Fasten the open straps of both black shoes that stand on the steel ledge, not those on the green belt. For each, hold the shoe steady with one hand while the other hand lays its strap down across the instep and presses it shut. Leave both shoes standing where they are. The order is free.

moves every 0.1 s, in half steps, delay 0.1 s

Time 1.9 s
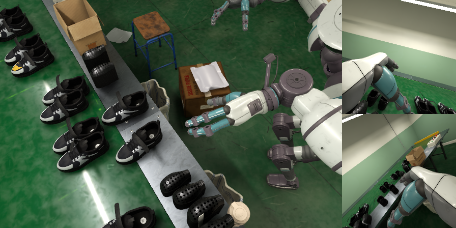C559 R564688482463539416409503542119t521486652i530630654m506630655e683720587 L523656345419555520546539580119t521513652i530370654m506370654e641645260

hold
R493492496503500505500t500503501i500497501m500496500 L492502509496504499500t500497501i500503501m500504500
R481482492510498512500t500507501i500493501m500493500 L482504521488510500500t500496501i500505501m500505500
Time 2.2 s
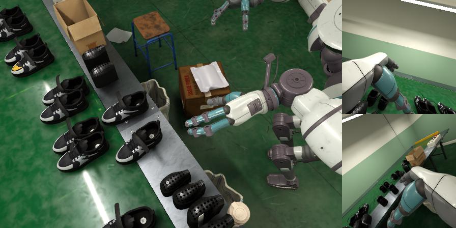C559 R564688482463540416409503542119t521486652i530630654m506630655e683720587 L523656345419555520547539579119t521513652i530370654m506370654e641645260

R465476489516496520500t500510501i500490501m500490500 L470510537480514498500t500496501m500505500
R454474487519496526500t500511500i500490500m500489500 L462516549476520499500t500496501i500505500m500505500
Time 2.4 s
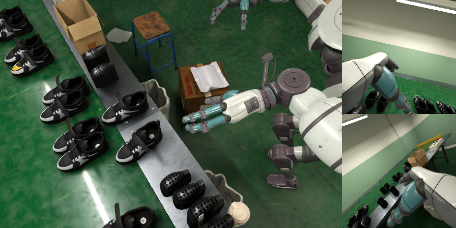C559 R562686481461541418409496541112t521491653i530624655m506625654e679722586 L520657348420557520550543575115t522510653i530375655m506374654e640643261

R450474484523496529500t500510500i500490500m500489500 L460520557474524499500i500501500m500501500
R448476484525496529500t500511500i500490500m500489500 L464524558472524498500t500488502i500506501m500503500
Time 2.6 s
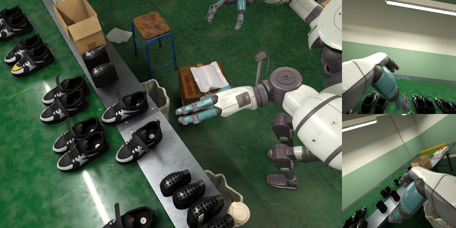C559 R556683480459544420409484538099t522498653i530617655m506618654e671726585 L516659354422559521556550567111t522509653i530377655m506376654e637638264

R449480482527498530500t500511500i500489500m500489500 L468526557472524498500t500499500i500501500
R448486485525498529500t500511500i500490500m500489500 L472528560472526498500t500498500i500502500
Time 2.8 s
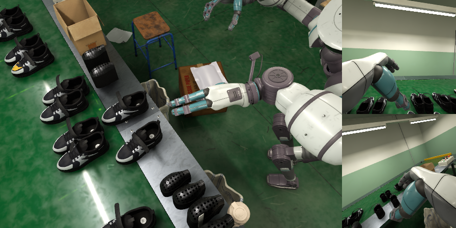C559 R550681478455547424411471534086t521505653i530611655m506611654e662730583 L513661360425563520561556556104t522503654i530379655m506377654e634634268

R448492484525496527500t500511500i500490500m500489500 L474532560474526499500t500490501i500508501m500505500
R446498483527496526500t500511500i500490500m500489500 L476536558474524499500t500502499i500499499m500501500
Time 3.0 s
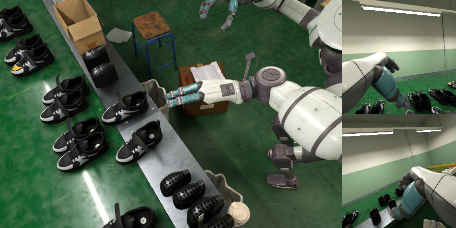C559 R545679476451549428414458530072t521511653i530604655m506604655e655732581 L510665366427565520566561544104t522504654i530380655m506378654e631630271

R444502483529498526500t500510500i500490500m500495500 L478538557472524498500t500497500i500502500m500502500
R442508482530496524500t500502500i500495500m500495500 L478538557472526498500t500507498i500494499m500498500
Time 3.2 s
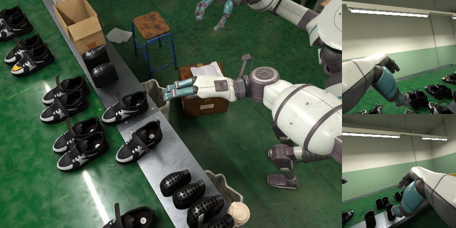C559 R539679475448552432418448523059t521518653i530598655m506597655e649734579 L507669372429568519570564532098t521500654i530383655m506381654e627627275

R441514480530496522500t500502500i500497500m500496500e456504483 L478538557472526498500t500504499i500497500
R437522479530494522500i500497500m500498500 L476540556474524499500
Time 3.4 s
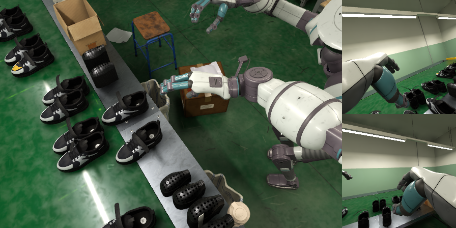C559 R532680473444555438422439516054t521520653i530594655m506596655e643735577 L505673378431570518573566519102t521502654i530380655m506380654e623624279

R435528479531492520500t501512498i500491498m500497499 L476542556474524499500e451494529
R431536476533492517500t500501500i500500499m500499500 L475544556472526498500e445512520
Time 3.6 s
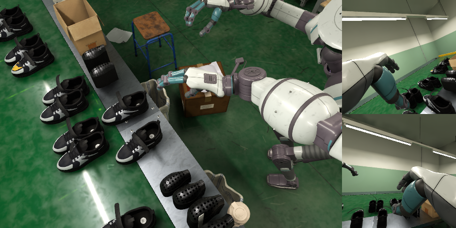C559 R525683471441557443427432506051t522521653i530592655m506594655e639735575 L503677384433573516574567506105t521505653i530379655m506379654e619621284

R426542473534492515500t500499500i500503500 L475544554472526498500e442522513
R422546470534488513500t499496501i500505501 L477544553474526499500e439530510
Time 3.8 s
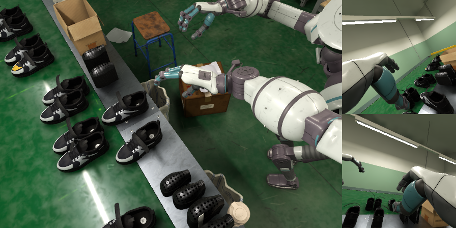C559 R518687468440561449431427495045t522526653i530590654m506593654e634735573 L500682390435575514574566492106t521505653i530379655m506379654e613621286

R420552470533486509500 L478546551474524499500e437534508
R418554471531484506500 L478548551472524498500e440526516
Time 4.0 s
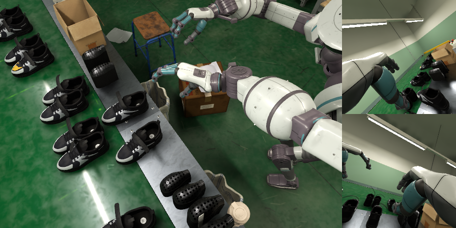C559 R509692465439565454435426482050t521523653i530593655m506593654e628733571 L498687396437577511574564479106t521505653i530379655m506379654e607623288

R414558471532484504500 L476550550472524498500e441526519
R412558470530482502500 L476550550474526499500e441532519
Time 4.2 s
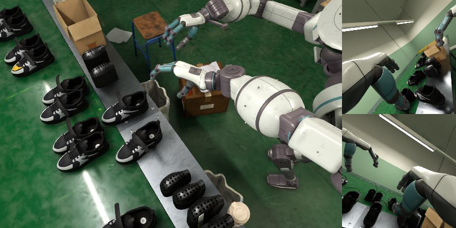C559 R500698462441569458438428469050t521523653i530593655m506593654e622730568 L495692401438578508572560466106t521505653i530379655m506379654e600625291

R430546474522486500500 L480544539480520500500e451532513
R456526485512490500500 L487528524488514500500e468524506
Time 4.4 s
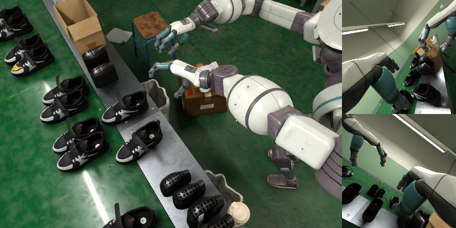C559 R491704459443573462441431458050t521523653i530593655m506593654e616727565 L493697406439579505569556454106t521505653i530379655m506379654e594628293

R475514493506494499500 L495516515492510500500e479518502
R481510494504496499500 L496510511494508501500e484514501
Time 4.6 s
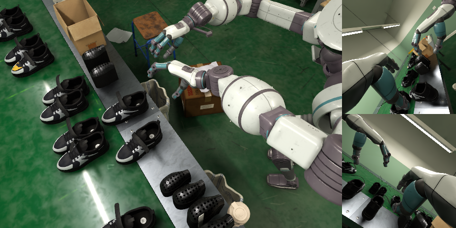C559 R487707457444574463442433453050t521523653i530593655m506593654e612724563 L491700408440580505567554449106t521505653i530379655m506379654e591630294

R480512490504496499500e483484493 L494514511494506499500e485512505
R477516491506494499500e487454502 L492516511494506499500e485512505
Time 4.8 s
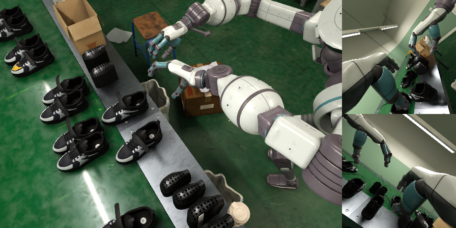C559 R486708456445575463443434451050t521523653i530593655m506593654e610723562 L491701409439579504566553446106t521505653i530379655m506379654e589631295

R477514491506494499500e492418509 L491516513494506499500e484510507
R481510494506496499500e496388511 L493514513494506501500e484510507
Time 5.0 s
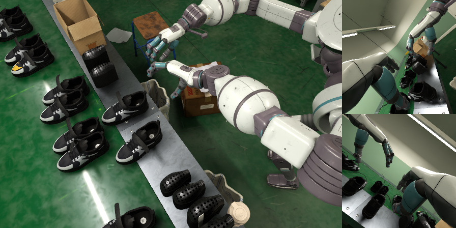C559 R483710455446576464444436448050t521523653i530593655m506593654e608719562 L490703410440580503565551443106t521505653i530379655m506379654e587632296

R484510489504494499500e495376505 L496512509494504501500e487510505
R489510482502494498500e493370495 L496510507496504499500e489510502
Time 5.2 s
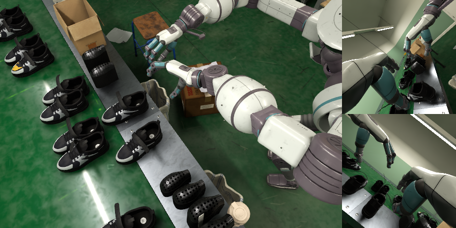C559 R481711454447577464445437446050t521523653i530593655m506593654e607708563 L489705412440580502563549441106t521505653i530379655m506379654e586633297

R488508487502496498500e495366487 L495510505496504499500e489508502
R488504508504498501500e502366482 L495508505e491508502
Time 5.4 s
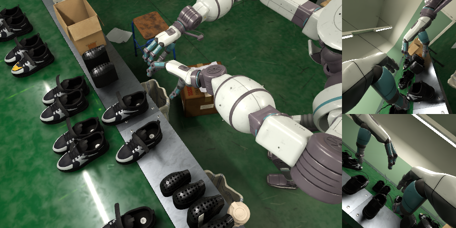C559 R480712451448577464446437444050t521523653i530593655m506593654e607695562 L489706412440580502563548439106t521505653i530379655m506379654e584634297

R484502509e498368469 L497508505498504500500e491508502
R485508495e487370451 L496510507496504499500e492508500
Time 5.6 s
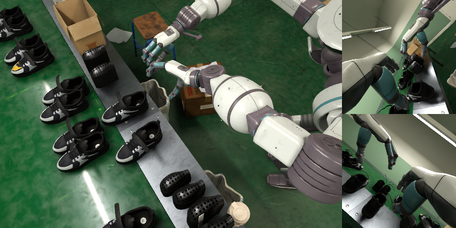C559 R478713453448577464446437443050t521523653i530593655m506593654e607680561 L488707413440580501562547438106t521505653i530379655m506379654e583635297

R488508487502498498500e486366436 L495508505e492508500
R491506506505498497500e495368432 L495512503496502499500e491510502
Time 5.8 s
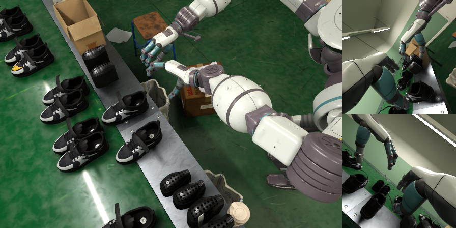C559 R476714451448577464447437443050t521523653i530593655m506593654e606667556 L488708414441580501562546436106t521505653i530379655m506379654e582635298

R493500515507498497500 L495508505496504501500e491508502
R492502509504498499500 L496508507496504501500e491508502
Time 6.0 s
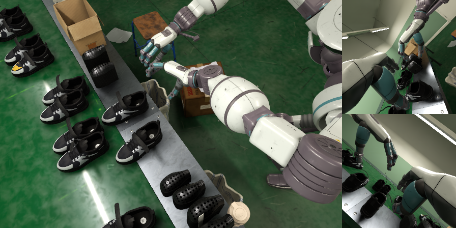C559 R475714452448578465447438442050t521523653i530593655m506593654e605653549 L487709414441581500561545435106t521505653i530379655m506379654e581636298

R490508500504496499500 L496508509e491508502
R486510497 L495510507496502499500e491508502
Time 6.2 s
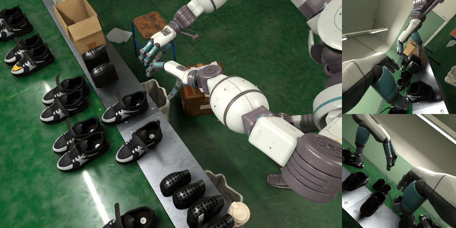C559 R474714453449578465447439441050t521523653i530593655m506593654e604648545 L487709415440580500560545434106t521505653i530379655m506379654e580637298

R487508493504498499500e488490479 L493510505496504499500e491508502
R489506494504498499500e487494483 L497508505496504499500e491508502
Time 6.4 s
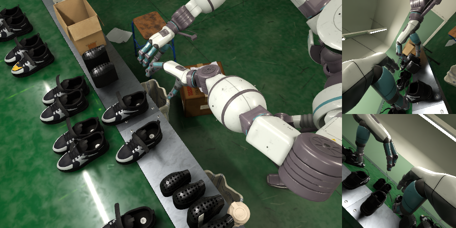C559 R473715452449579466448440440050t521523653i530593655m506593654e603646542 L486711415441581499560543433106t521505653i530379655m506379654e579638299

R491504496e487492481 L496508507
R483510495504496499500e481492472 L492514511496504501500e485512505
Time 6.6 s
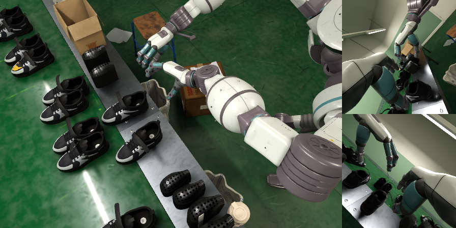C559 R471716452450580466448441438050t521523653i530593655m506593654e602645540 L486711416441581499559542431106t521505653i530379655m506379654e578639299

R452528484509490498500e452496435 L479542524486512499500e464532517
R420542474515484497500e425510404 L462570537478520498500e441554531
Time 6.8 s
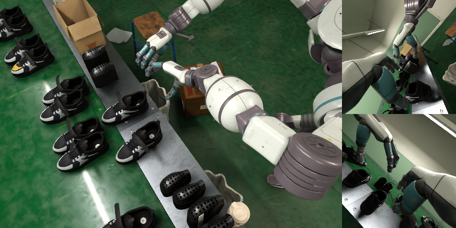C559 R469717451450580467449442436050t521523653i530593655m506593654e600644537 L485713417440580498557541429106t521505653i530379655m506379654e577639300

R402550468515482497500e414534397 L450586545476520497500e431568539
R402546472513484496500e420556411 L446582544478518500500e433576538
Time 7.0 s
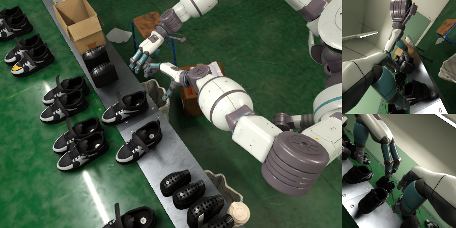C559 R460722448453582468453446430050t521523653i530593655m506593654e592644527 L481722422441581495552533421106t521505653i530379655m506379654e571644303

R409536474511488498500e429572427 L450572545482516500500e443564542
R419526478508492500500e439578439 L455558540488512500500e453554542
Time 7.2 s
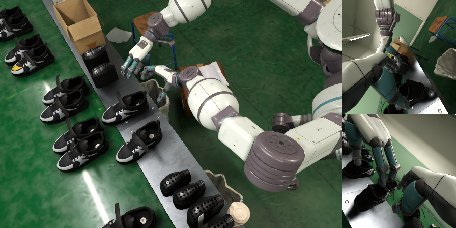C559 R449727445457584468457450425050t521523653i530593655m506593654e583650517 L475730427441581492547526416106t521505653i530379655m506379654e564652308

R434520483506496501500e454566446 L463546531492508500500e463548531
R451514488 L471536521496506501500e475534524
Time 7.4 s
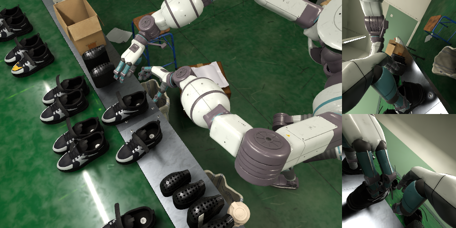C559 R441729442458585469459452423050t521523653i530593655m506593654e576658510 L471736431442581490544522413106t521505653i530379655m506379654e559657313

R475506493502500502500 L485518511e487516514
Le495508503
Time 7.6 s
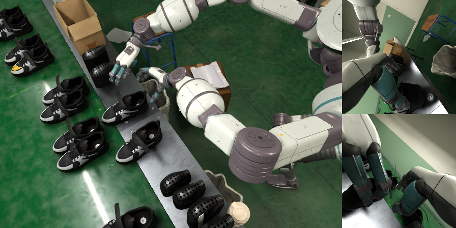C559 R436731441458585470459452422050t521523653i530593655m506593654e573664504 L468740432441580490543520412106t521505653i530379655m506379654e556661316

hold
hold
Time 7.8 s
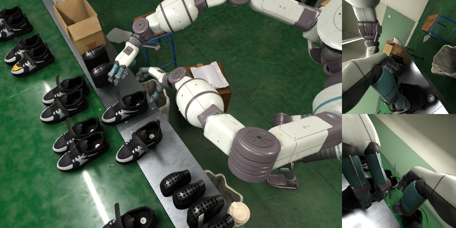C559 R436730441457585470459452422050t521523653i530593655m506593654e572664503 L468740433441580490543521412106t521505653i530379655m506379654e555661316

R498506498 L485520493t500497500i500501500m500502500
R496508497 L470540488t500494500i500505500m500506500
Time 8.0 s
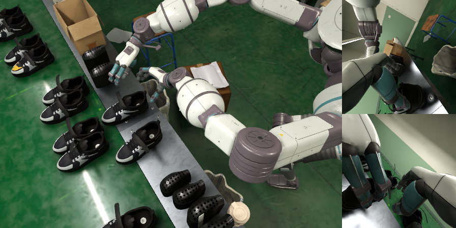C559 R436730441457585470459452422050t521523653i530593655m506593654e572664504 L468740432441580491542521412106t521505653i530379655m506379654e555662316

R496510497 L463554482t500491500i500508500m500509500
R496508497 L461556482t500490500i500510500m500511500
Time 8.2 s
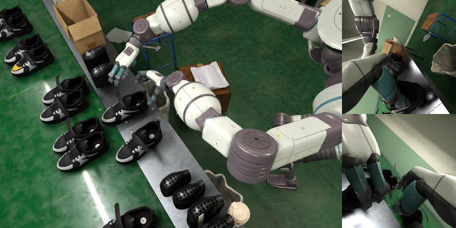C559 R436731441457585470459452422050t521523653i530593655m506593654e572665503 L464745431441580491543521412098t521501653i530382655m506383654e554664316

R496508497 L467550483t500489500i500510500m500511500
R496508497 L476538489t500489500i500510500m500511500
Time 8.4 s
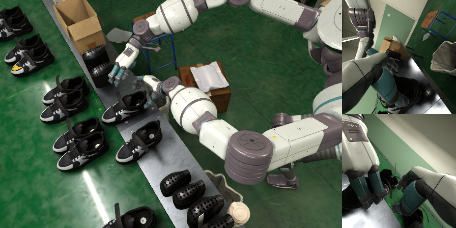C559 R436732441457585470459452422050t521523653i530593655m506593654e571666503 L460751429441580491543521412085t522495653i530388655m506390654e553668317

R496512497 L487520493t500501500i500510500m500511500
R496512497 Li500511500m500506500
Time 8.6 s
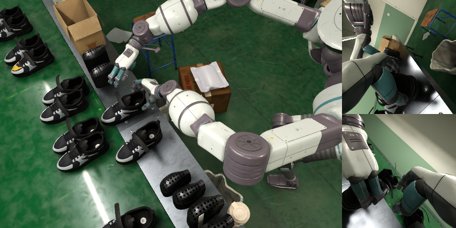C559 R435733440457585470459452422050t521523653i530593655m506593654e571667503 L458754428441580490543521412074t521490653i530395655m506396654e552670317

R496514497498498500500 Lt500501500i500506500m500501500
R496514497 Lt500491500i500500499m500501500
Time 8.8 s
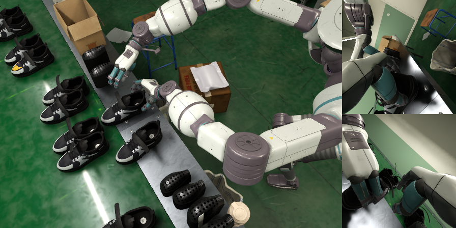C559 R435734440457585470459452422050t521523653i530593655m506593654e571668502 L458754428441580491542521412074t521494653i530401655m506398655e552671317

R496514497 L498502498t501483499i500502499m500503499
R496512497 Lt501480499i500506499m500506499
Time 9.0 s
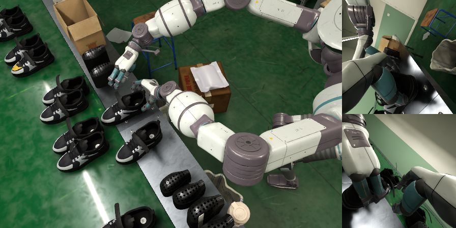C559 R435736440458585469460451422050t521523653i530593655m506593654e570670502 L458755428441580491542521412072t521491653i530401654m506397655e552671317

R498514498 Li500508500m500507499
R498520500 Lt500482499i500511499m500512499
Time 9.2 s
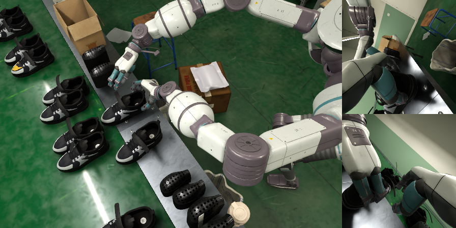C559 R434737439457585469460451422050t521523653i530593655m506593654e570671502 L458755428441580491542521412069t522488653i530401654m506396654e552671317

R498534502
R499552504
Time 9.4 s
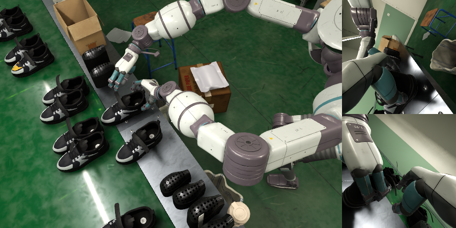C559 R434739439457585469460451422050t521523653i530593655m506593654e569672502 L458755428441580491542521412069t522488653i530402654m506396655e552671317

R502560511 Lt500481499
R505560517
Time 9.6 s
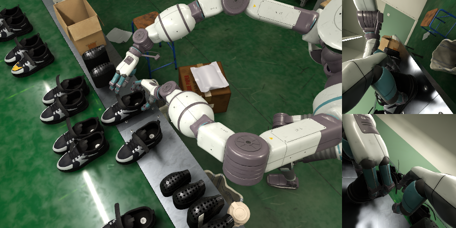C559 R434746440458585469460452422050t521523653i530593655m506593654e569675502 L458755428441580491542521412069t522489653i530402654m506397655e552671317

R508556512
R512556502
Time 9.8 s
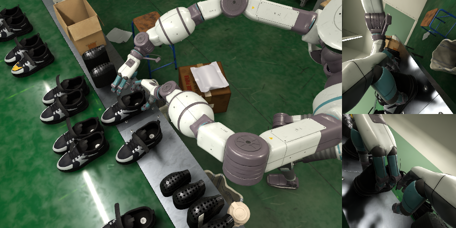C559 R435752442457585469460451422050t521523653i530593655m506593654e568679503 L458755428441580490542521412069t522489653i530402654m506397655e552671317

R511542498
R509528496
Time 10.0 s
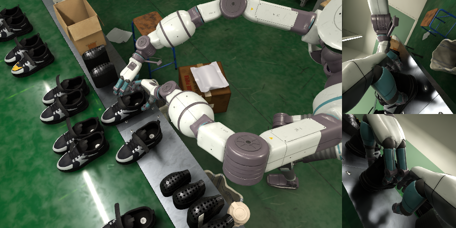C559 R436758442457585469460451422050t521523653i530593655m506593654e568683505 L458755428441580490542521412069t522489653i530402654m506397655e552671317

R506512491
R507512487t502498500
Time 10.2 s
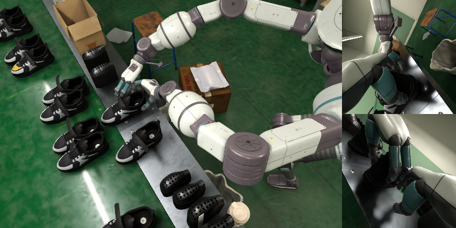C559 R437759442457585469460452422048t519525653i530593655m506593654e568684506 L458755428441580490542521412069t521489653i530402654m506397655e552671317

Rt504497501
R501510494t505496501
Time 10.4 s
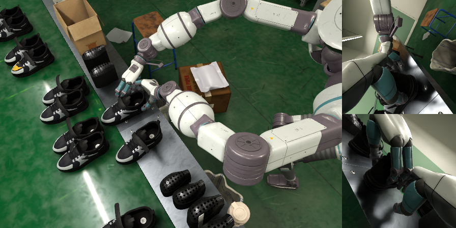C559 R437759441457585469460452422047t518526653i530593655m506593654e568683506 L458755428441580491542521412069t521489653i530403654m506397655e552671317

Rt505495501 Le501504496
Rt506495501
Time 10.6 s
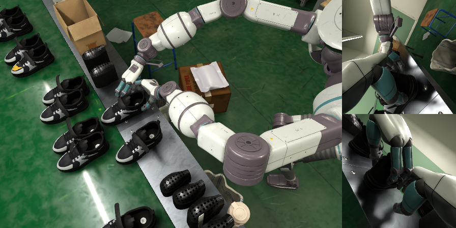C559 R437759441457585469460452422047t518526653i530593655m506593654e568683506 L458755428441580491542521412069t521489653i530403654m506397655e552671317

Rt506494501
Rt507494501
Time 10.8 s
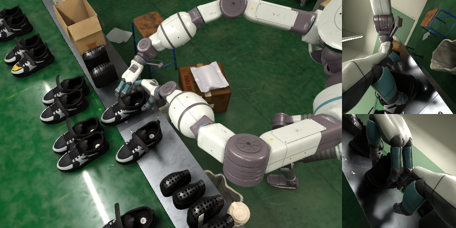C559 R437759441457585469460452422047t519525653i530593655m506593654e568683506 L458754428441580491542521412069t521489653i530403654m506397655e552672317

Rt507493501
Rt508493501
Rt508492501 L496502501
hold
Rt507492501
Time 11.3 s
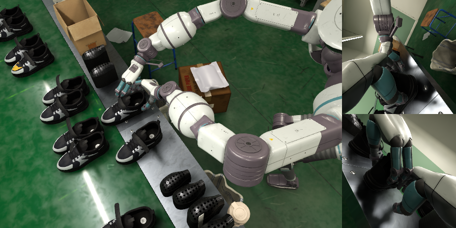C559 R437759441457585469460452422048t521525653i530593655m506593654e568683506 L458754428441580491542521412069t522489653i530403654m506398655e552672317

Rt507491501
L498502500
R499508496
R495502495t507490501
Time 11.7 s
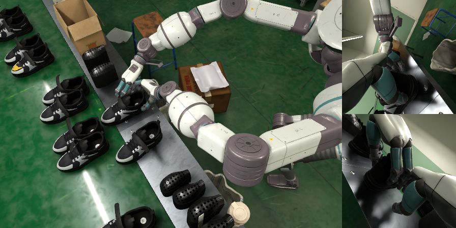C559 R437759441457585469460452422048t521525653i530593655m506593654e568683506 L458754428441580491542521412069t522489653i530403654m506398655e552672317

R491498494
R487496491t504492501
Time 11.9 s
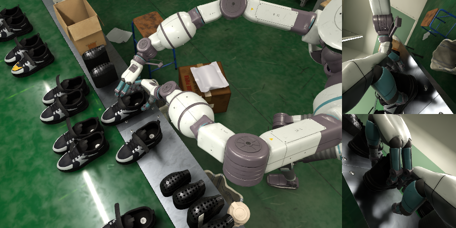C559 R437758440458585469460452422050t523522653i530593655m506593654e568683505 L458755428441580491542521412069t522489653i530403654m506398655e552672317

R490498490
R496502489t499498500
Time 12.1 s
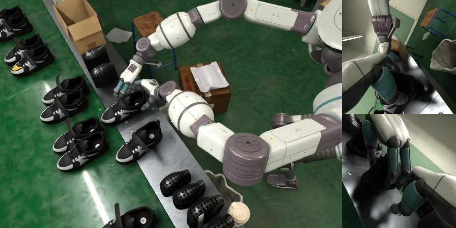C559 R436757440458585469460452422055t527518654i530593655m506593654e568683504 L457755428441580490542521412069t522489653i530403654m506398655e552672317

R500506490t498501500
R502506490t498502500
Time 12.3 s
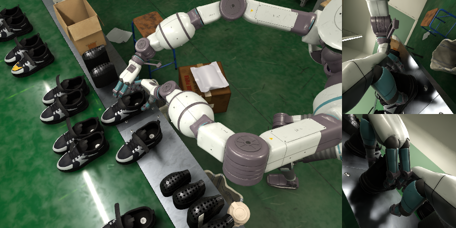C559 R435757439458585469460452422057t526516654i530593655m506593654e567683503 L457755428441580490542521412069t522489653i530403654m506398655e552672317

R502506490t498503500
Rt498503499
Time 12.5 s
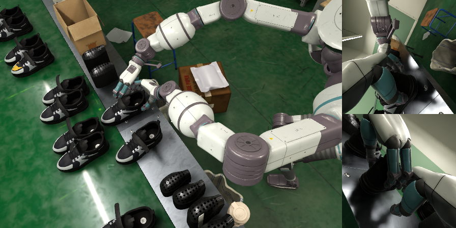C559 R435757438457585469460452422055t524517654i529593655m506593654e567683503 L457755428441580490543521412069t522489653i530403654m505398655e552672317

Rt498504499 L500502502500500500500
Ri501501500 L500502502
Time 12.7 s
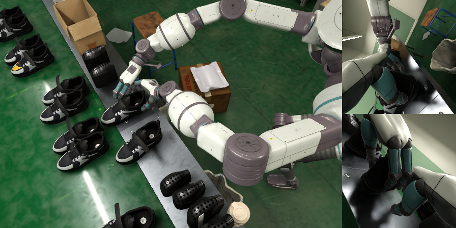C559 R436758438457585469459451423053t523519654i529592655m506593654e567684503 L457755428441580490543521412069t522489653i530403654m505398655e552672317

Rt499502500
R497490504i502502500 Lt500490500i500504500m501505499
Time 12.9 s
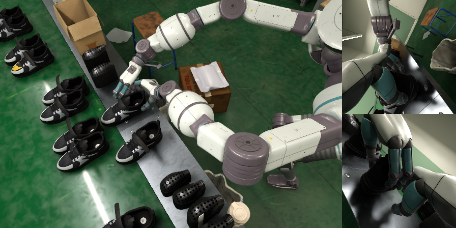C559 R435758438457585469459451423051t522521653i529592655m506593654e567684503 L457755428441580490543521412069t522490653i530403654m505398655e552671318

R491468516t499501500 Lt500499500i500499500m500501500
R488444520505494503500 Lt500501500m500499500
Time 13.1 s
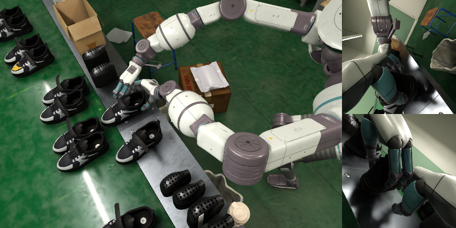C559 R435757438458585469459451423050t522522653i530592654m506593654e567684503 L457755428441580490543521412069t522490653i530403654m505398655e552671318

R493430515513482507500i499500500 Li500499500
R500428498518474510500 L504492501m500499500
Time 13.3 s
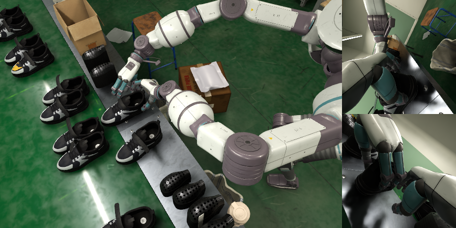C559 R434752440457585469461452421051t521522653i531594655m506593654e568681502 L457755428441580490543521412072t522491653i530402654m505397655e552671318

R505428483520472512500i499499500 L513474505t501500500i500499500m500499500
R515434468522472513500t500497500i500503500m500504500 L525452507t500504500i500495500m500495500
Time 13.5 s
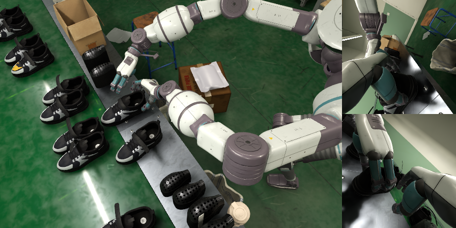C559 R434744440456585470471456415050t521522653i530594655m506593654e567678499 L458754428441580490543521412073t521492653i530401654m505396655e552671317

R521432457522472515500t500493500i500507500m500508500 L538436505t500508500i500488500m500491499e519460485
R528436442520470514500t500490500i500510500m500511500 L545430499498498500500t500503500i500493500m500495499e524454482
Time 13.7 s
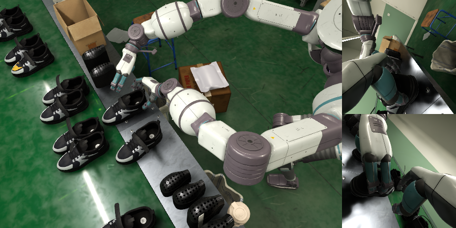C559 R435737437455585473482461410051t521522653i530594655m506593654e567673496 L460750429441580490543521412075t522493653i530400654m505395655e553668317

R530442431520470512500t500489500i500511500m500511500 L547434491496494499500t500503500i500493500m500497500e525450485
R533450419520472512500t500488500i500511500m500511500 L545440480492492498500t500504500i500494500m500496500e530446484
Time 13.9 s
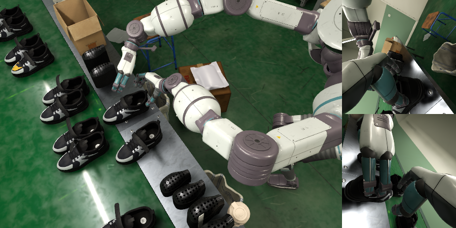C559 R438730432453584474494467406063t521517653i530600655m506600655e568668492 L465742429441580490543521412086t522497653i530392655m505389654e555663315

R538460414520474512500t500488500i500511500m500511500e506454460 L545448466490490498500t500507500i500490500m500493500
R541468408520474512500t500488500i500511500m500511500e504468468 L546458452490488498500t500506500i500492500m501493500
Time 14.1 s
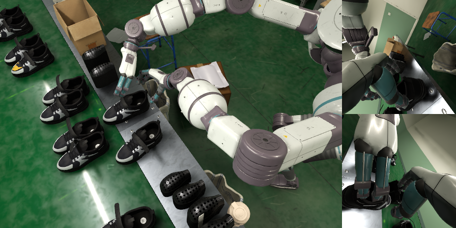C559 R441725423451584475506475403077t521510653i530607655m506607655e569663487 L469736427441580486546519413089t522498653i530389655m505388655e558658313

R541470406518474512500t500489500i500511500m500511500e506468460 L544470444490488498500t500503500i500495500
R540478402516474511500t500490500i500510500m500510500e507466444 L539486436488488498500
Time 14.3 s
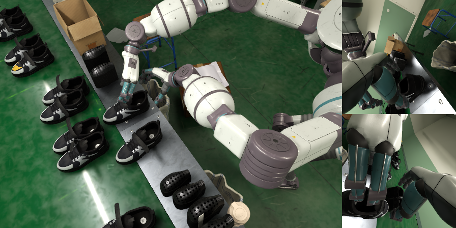C559 R446721413449583477516483403092t521502653i530614655m506614655e570659484 L474731422442579481549516414100t522503653i530383655m505383655e562654310

R540484402516474509500e509466433 L535496429488488498500t500499500m500499500
R540490402518474510500e509472426 L529508426488488500500
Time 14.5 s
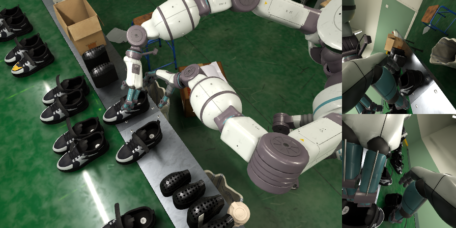C559 R450718403448582477526490404106t521495653i530621655m506621655e570655479 L479729415443579476553513416102t522504653i530381655m506381655e566651305

R540496404520472512500e509478424 L523518425488486500500
R534500411520472514500e509482422 L516528430486486497500
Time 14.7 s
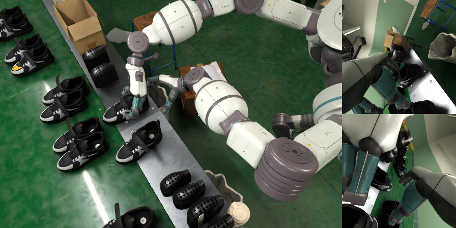C559 R454717393447582478535497406111t521492653i530624655m506624655e571652471 L482729407444578471556509418102t522503653i530381655m506381655e569651301

R527504426518474512500e510490429 L512534441486486497500
R518508442515480509500e506500440 L505540454488488498500
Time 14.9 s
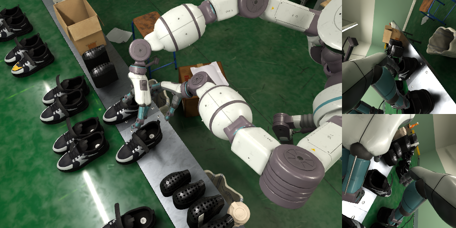C559 R458717383445580478545506411112t521492653i530624655m506624655e572649463 L484732399446576465560505420102t522503653i530381655m506381655e571651298

R510512459511484506500e501510455 L500536471492492498500
R505510476507490504500e502508470 L497526483496494499500
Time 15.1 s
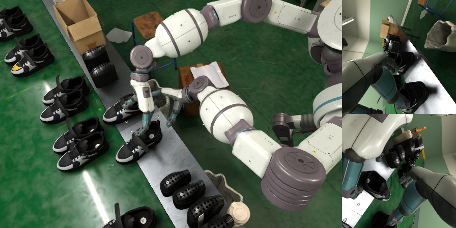C559 R461718376443579478551513415112t521492653i530624655m506624655e573649456 L485736394448575459563502423102t522503653i530381655m506381655e572652297

L499514494
R500500498
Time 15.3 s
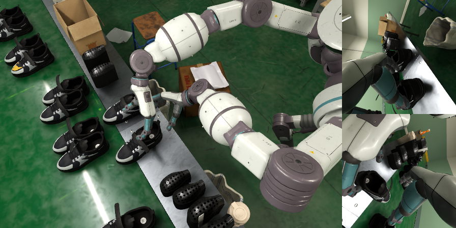C559 R461719373443579478555517418112t521492653i530624655m506624655e573650453 L485739391449575457565500424102t522503653i530381655m506381655e571653297

hold
hold
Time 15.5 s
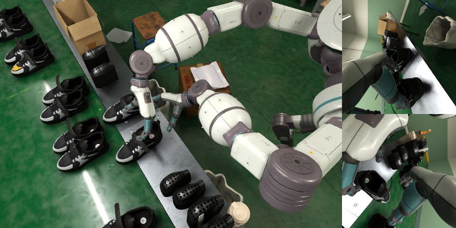C559 R461719373443579478555517418112t521492653i530624655m506624655e573650452 L485739391450575457565500424102t522503653i530381655m506381655e571653297

L498500500
hold
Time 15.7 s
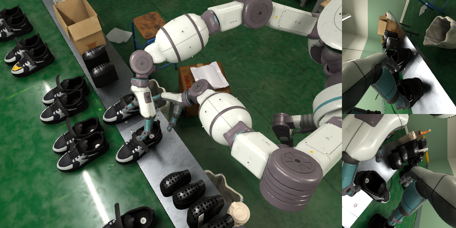C559 R461719373443579478555517418112t521492653i530624655m506624655e573650452 L485739391450575457565500424102t522503653i530381655m506381655e571653297

hold
R500500500
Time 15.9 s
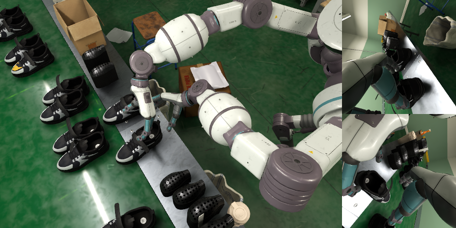C559 R461719373443579478555517418112t521492653i530624655m506624655e573650452 L485739391450575457565500424102t522503653i530381655m506381655e571653297

hold
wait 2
R498502500 L487516491500502500500t500499500i500502500m500501500
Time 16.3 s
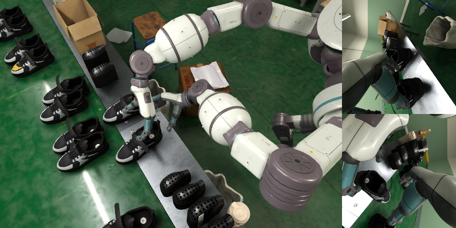C559 R461720373443579478555517418112t521492653i530624655m506624655e573650452 L485739391450575457565500424102t522503653i530381655m506381655e571653297

R498504500 L473532482t500495500i500505500m500505500
R496508499 L462548474500502500500t500492500i500508500m500508500
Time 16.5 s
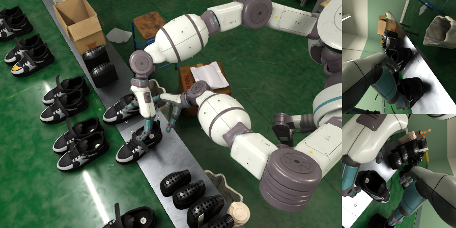C559 R461720373443579478555517418112t521492653i530624655m506624655e573651452 L483741390449575457565500424100t522502653i530382655m506381655e571654297

R496510497 L459554469t500490500i500510500m500511500
R496510497 L467548473500502502500t500489500i500511500m500511500
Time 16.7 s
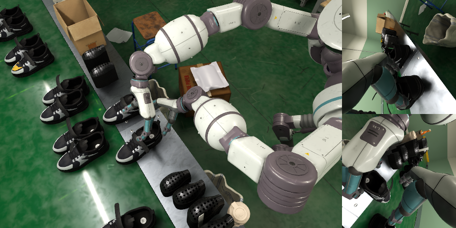C559 R461721373443579478555517418112t521492653i530624655m506624655e573651452 L479746387449575457565500424089t522497653i530387655m506387655e570656296

R496508497 L477534481t500489500i500511500m500511500
R496508497500502500500 L488516489t499490500i500511500m500511500
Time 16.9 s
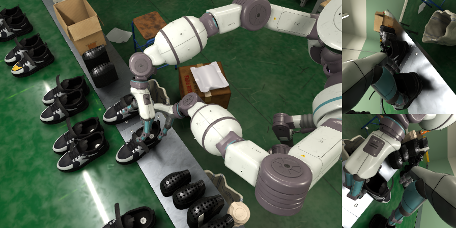C559 R460722373443579478555517418112t521492653i530624655m506624655e572652452 L476751385449574457564500423077t522491653i530395655m506394655e569659296

R496510497 Lt500503500i500511500m500511500
R496514497 Lt500496500i500503500m500501500
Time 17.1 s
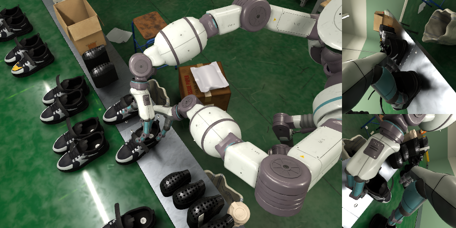C559 R460722372443579479554517417112t521492653i530624655m506624655e572653451 L475752384448574457564500423070t521489653i530399655m506398655e568660296

R496514497 Lt501487500i500504500m500500499
R496514497 Lt502477499i500505499m500500499
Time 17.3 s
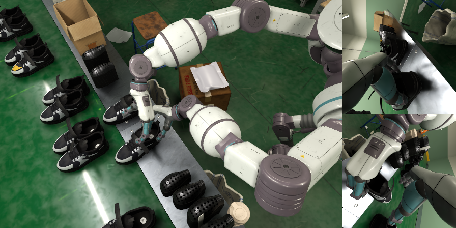C559 R460724372443579479554517417112t521492653i530624655m506624655e572654451 L475752384448574457564500423071t521492653i530401655m506400655e568660296

R498514498 Lt502479499i500507499m500502499
R498516500 Lt502480499i499511499m500507499
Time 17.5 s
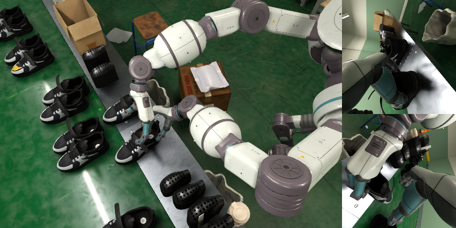C559 R459725372443579479554517417112t521492653i530624655m506624655e571655451 L475752384448574457564500423069t521488653i530399655m506398655e569661296

R498516500500502500500
R500526498
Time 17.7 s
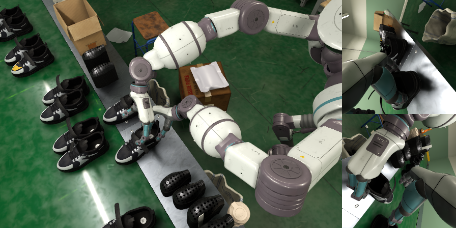C559 R459727372443579479554517417112t521492653i530624655m506624655e571656451 L475752384448574457564500423069t521488653i530399655m506398654e569661296

R505536497
R511550496
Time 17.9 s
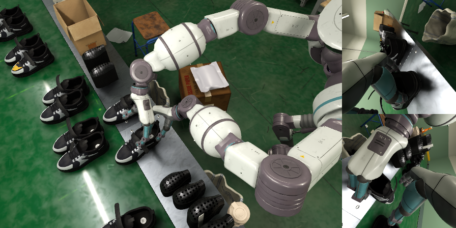C559 R459730372443579479553517417112t521492653i530624655m506624655e571656451 L475752384448574457564500423069t521488654i529400655m506399655e568660296

R515556497
R514560503
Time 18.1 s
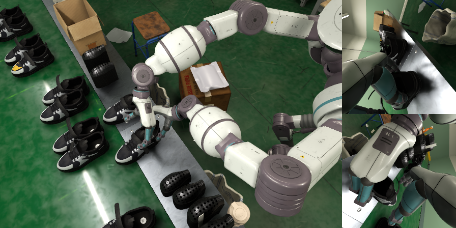C559 R461735371443579479553517417112t521492653i530624655m506624655e570657451 L475752384448574457564500423069t521488654i529400655m506399655e568660296

R509556508
R504542511
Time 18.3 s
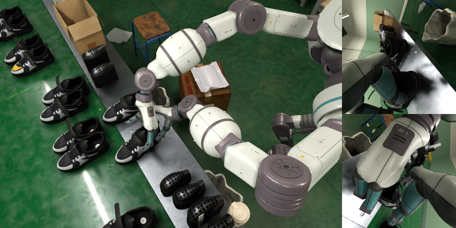C559 R462742372443579480553517417112t521492653i530624655m506624655e570658453 L475752384448574457564500423069t521488654i529400655m506399655e568660296

R498526510
R494514509
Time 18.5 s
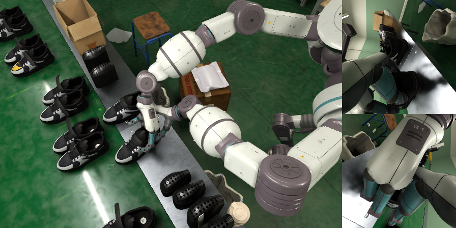C559 R462745373443579479553517417112t521492653i530624655m506624655e569659454 L475752384448574457564500423069t521489654i529400655m506399655e568660296

R494510509
R495504507
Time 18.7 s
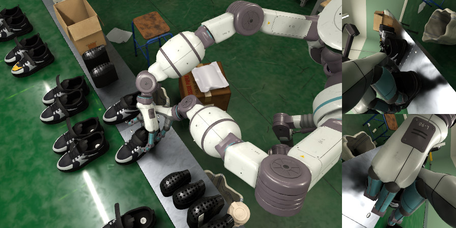C559 R462747373443579479553517417112t521492653i529626654m506624655e569661454 L475752384448574457564500423069t521488654i529400655m506399655e568660296

hold
R497502504i501496501
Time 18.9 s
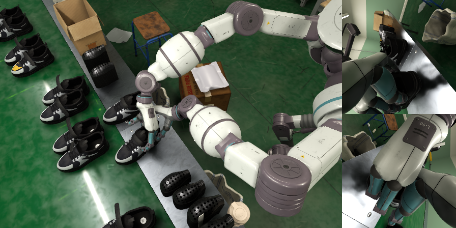C559 R462747374443579479553516417113t521492653i529627654m506624655e568661455 L475752384448574457564500423069t521488654i529400655m506399655e568660296

Ri501495501
R498500502 Lt502486499i500509499m500505499
R505490493i501494502 Lt501495500i500503500m500502500
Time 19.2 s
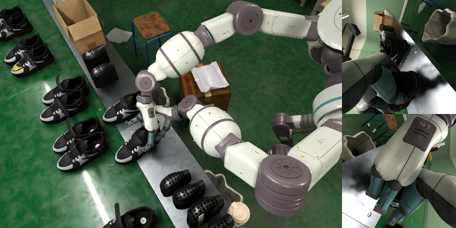C559 R462747374443579479553516417113t521492653i529627654m506625655e568661455 L475752384448574457564500423069t521488654i529399655m506398655e568660296

R514478482 Lt500501500i500499500m500499500
R522458474i501495501
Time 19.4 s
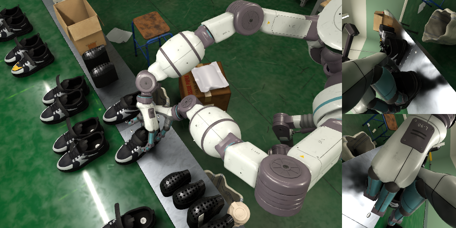C559 R462746373443579479553516417112t521492653i530624655m506624655e569660455 L475752384448574457564500423070t521490653i530399655m506398655e568660296

R522446470i500500499 L502500500
R516434473i500503499 L511484508t501500500i500499500m500499500e502498498
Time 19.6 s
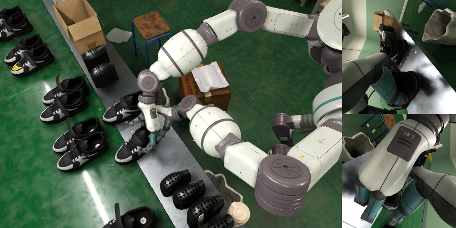C559 R465741370443579480553517417110t521492653i530620655m506624655e570657454 L475752384448574457564500423072t521491653i530398655m506397655e568661296

R510432480 L523466519t500502500i500497500m500497500
R503428486 L533444529t500506500i500491500m500492500
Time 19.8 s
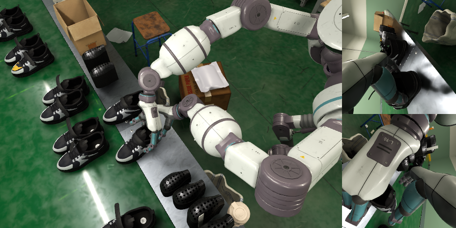C559 R466734367443579480553517417111t521492653i530623655m506624655e572652452 L476750385449574457564500423073t521491653i530398655m506397655e569660296

R500428492 L542432535t500510500i500489500m500488500
R495428493 L544426537t500511500i500489500m500488500e515456509
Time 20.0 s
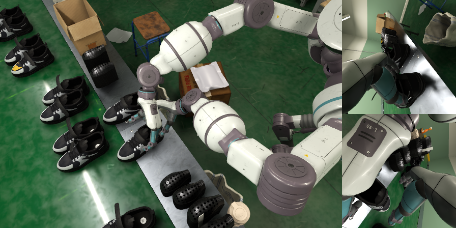C559 R467726366443579479553517417112t521492653i530624654m506624655e574649451 L480744388448574458564501423082t521494654i530392655m506392655e570657296

R491430494 L542428535t500509500i500491500m500491500e514458511
R487438495 L538432532t500504500e514460513
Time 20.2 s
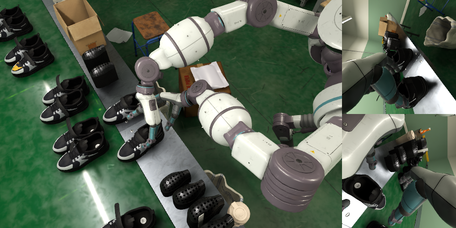C559 R466718365443579479553517417112t521492653i530624654m506624655e575647449 L485736392448574458564501423097t521502654i530385655m506384655e571653297

R486442497 L533438527e514462511
R488452498 L526450522t500499500e512468511
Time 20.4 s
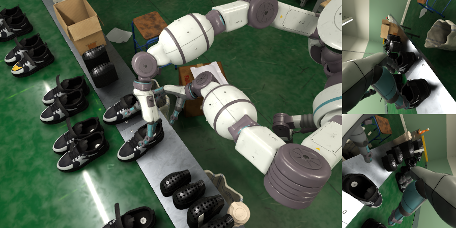C559 R465712365443580479553517417112t521492653i530624654m506624655e576646448 L489729395448574458564501423103t521504654i530381655m506381655e573648298

R490464498500500502500 L519462516e509478508
R495484497 L511480508
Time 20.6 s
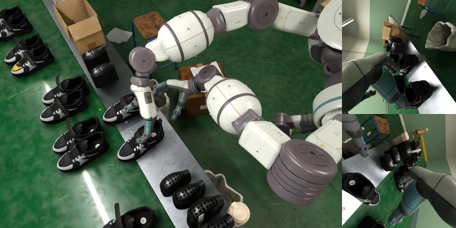C559 R464707365443579479553516417112t521492653i530624654m506624655e576647446 L492724397448574458564501423102t521504654i530381655m506381655e575645298

hold
hold
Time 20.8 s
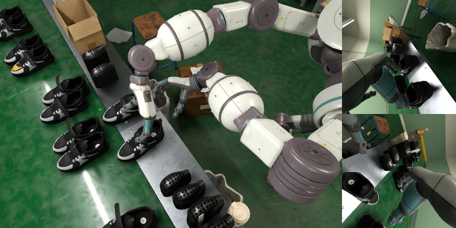C559 R463705365443579479553517417112t521492653i530624654m506624655e576647445 L492722398448574458564501423102t521503654i530381655m506381655e575644299

hold
hold
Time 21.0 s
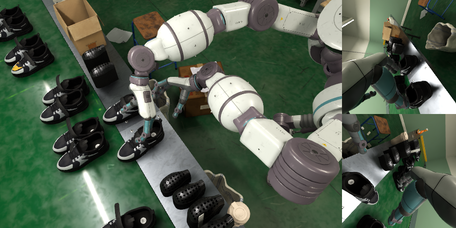C559 R463706365442579479553517417112t521492653i530624654m506624655e576647445 L492722398448574457564501423102t521503654i530381655m506381655e575644299

hold
L500500500
R500500500 L502500500
hold
R500498500
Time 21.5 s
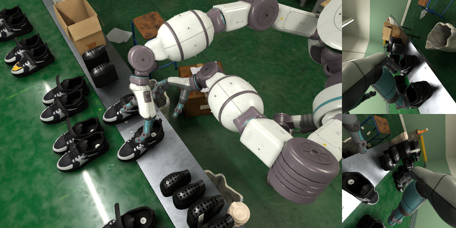C559 R463706364442579479553517417112t521492653i530624654m506624655e576647446 L492722398448574457564501423102t521503654i530381655m506381655e575644299

hold
hold
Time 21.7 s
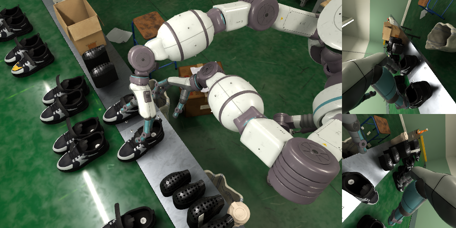C559 R463705365442579479553517417112t521492653i530624654m506624655e576647446 L493722398448574457564501423102t521503654i530381655m506381655e575643299

hold
hold
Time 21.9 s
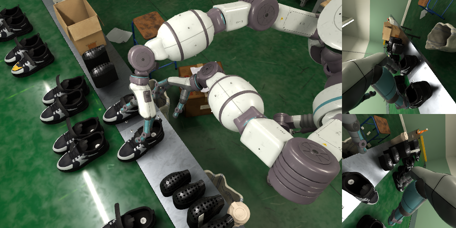C559 R463705364442579479553517417112t521492653i530624654m506624655e576647445 L493722398448574457564501423102t521503654i530381655m506381655e575643299

hold
hold
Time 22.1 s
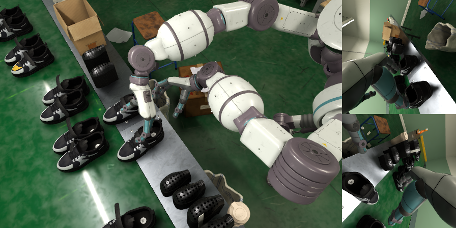C559 R463705364442579479553517417112t521492653i530624654m506624655e576647445 L492722398448574457564501423102t521503654i530381655m506381655e575643299

hold
hold
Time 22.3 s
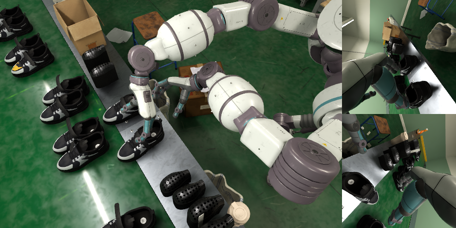C559 R463705364442579479553517417112t521492653i530624654m506624655e576647445 L493722398448574457564501423102t521503654i530381655m506381655e575643299

hold
hold
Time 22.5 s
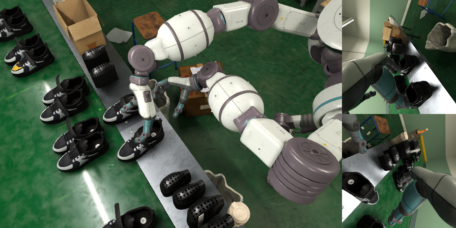C559 R463705364442579479553517417112t521492653i530624654m506624655e576647445 L493722398448574457564501423102t521503654i530381655m506381655e575643299

done
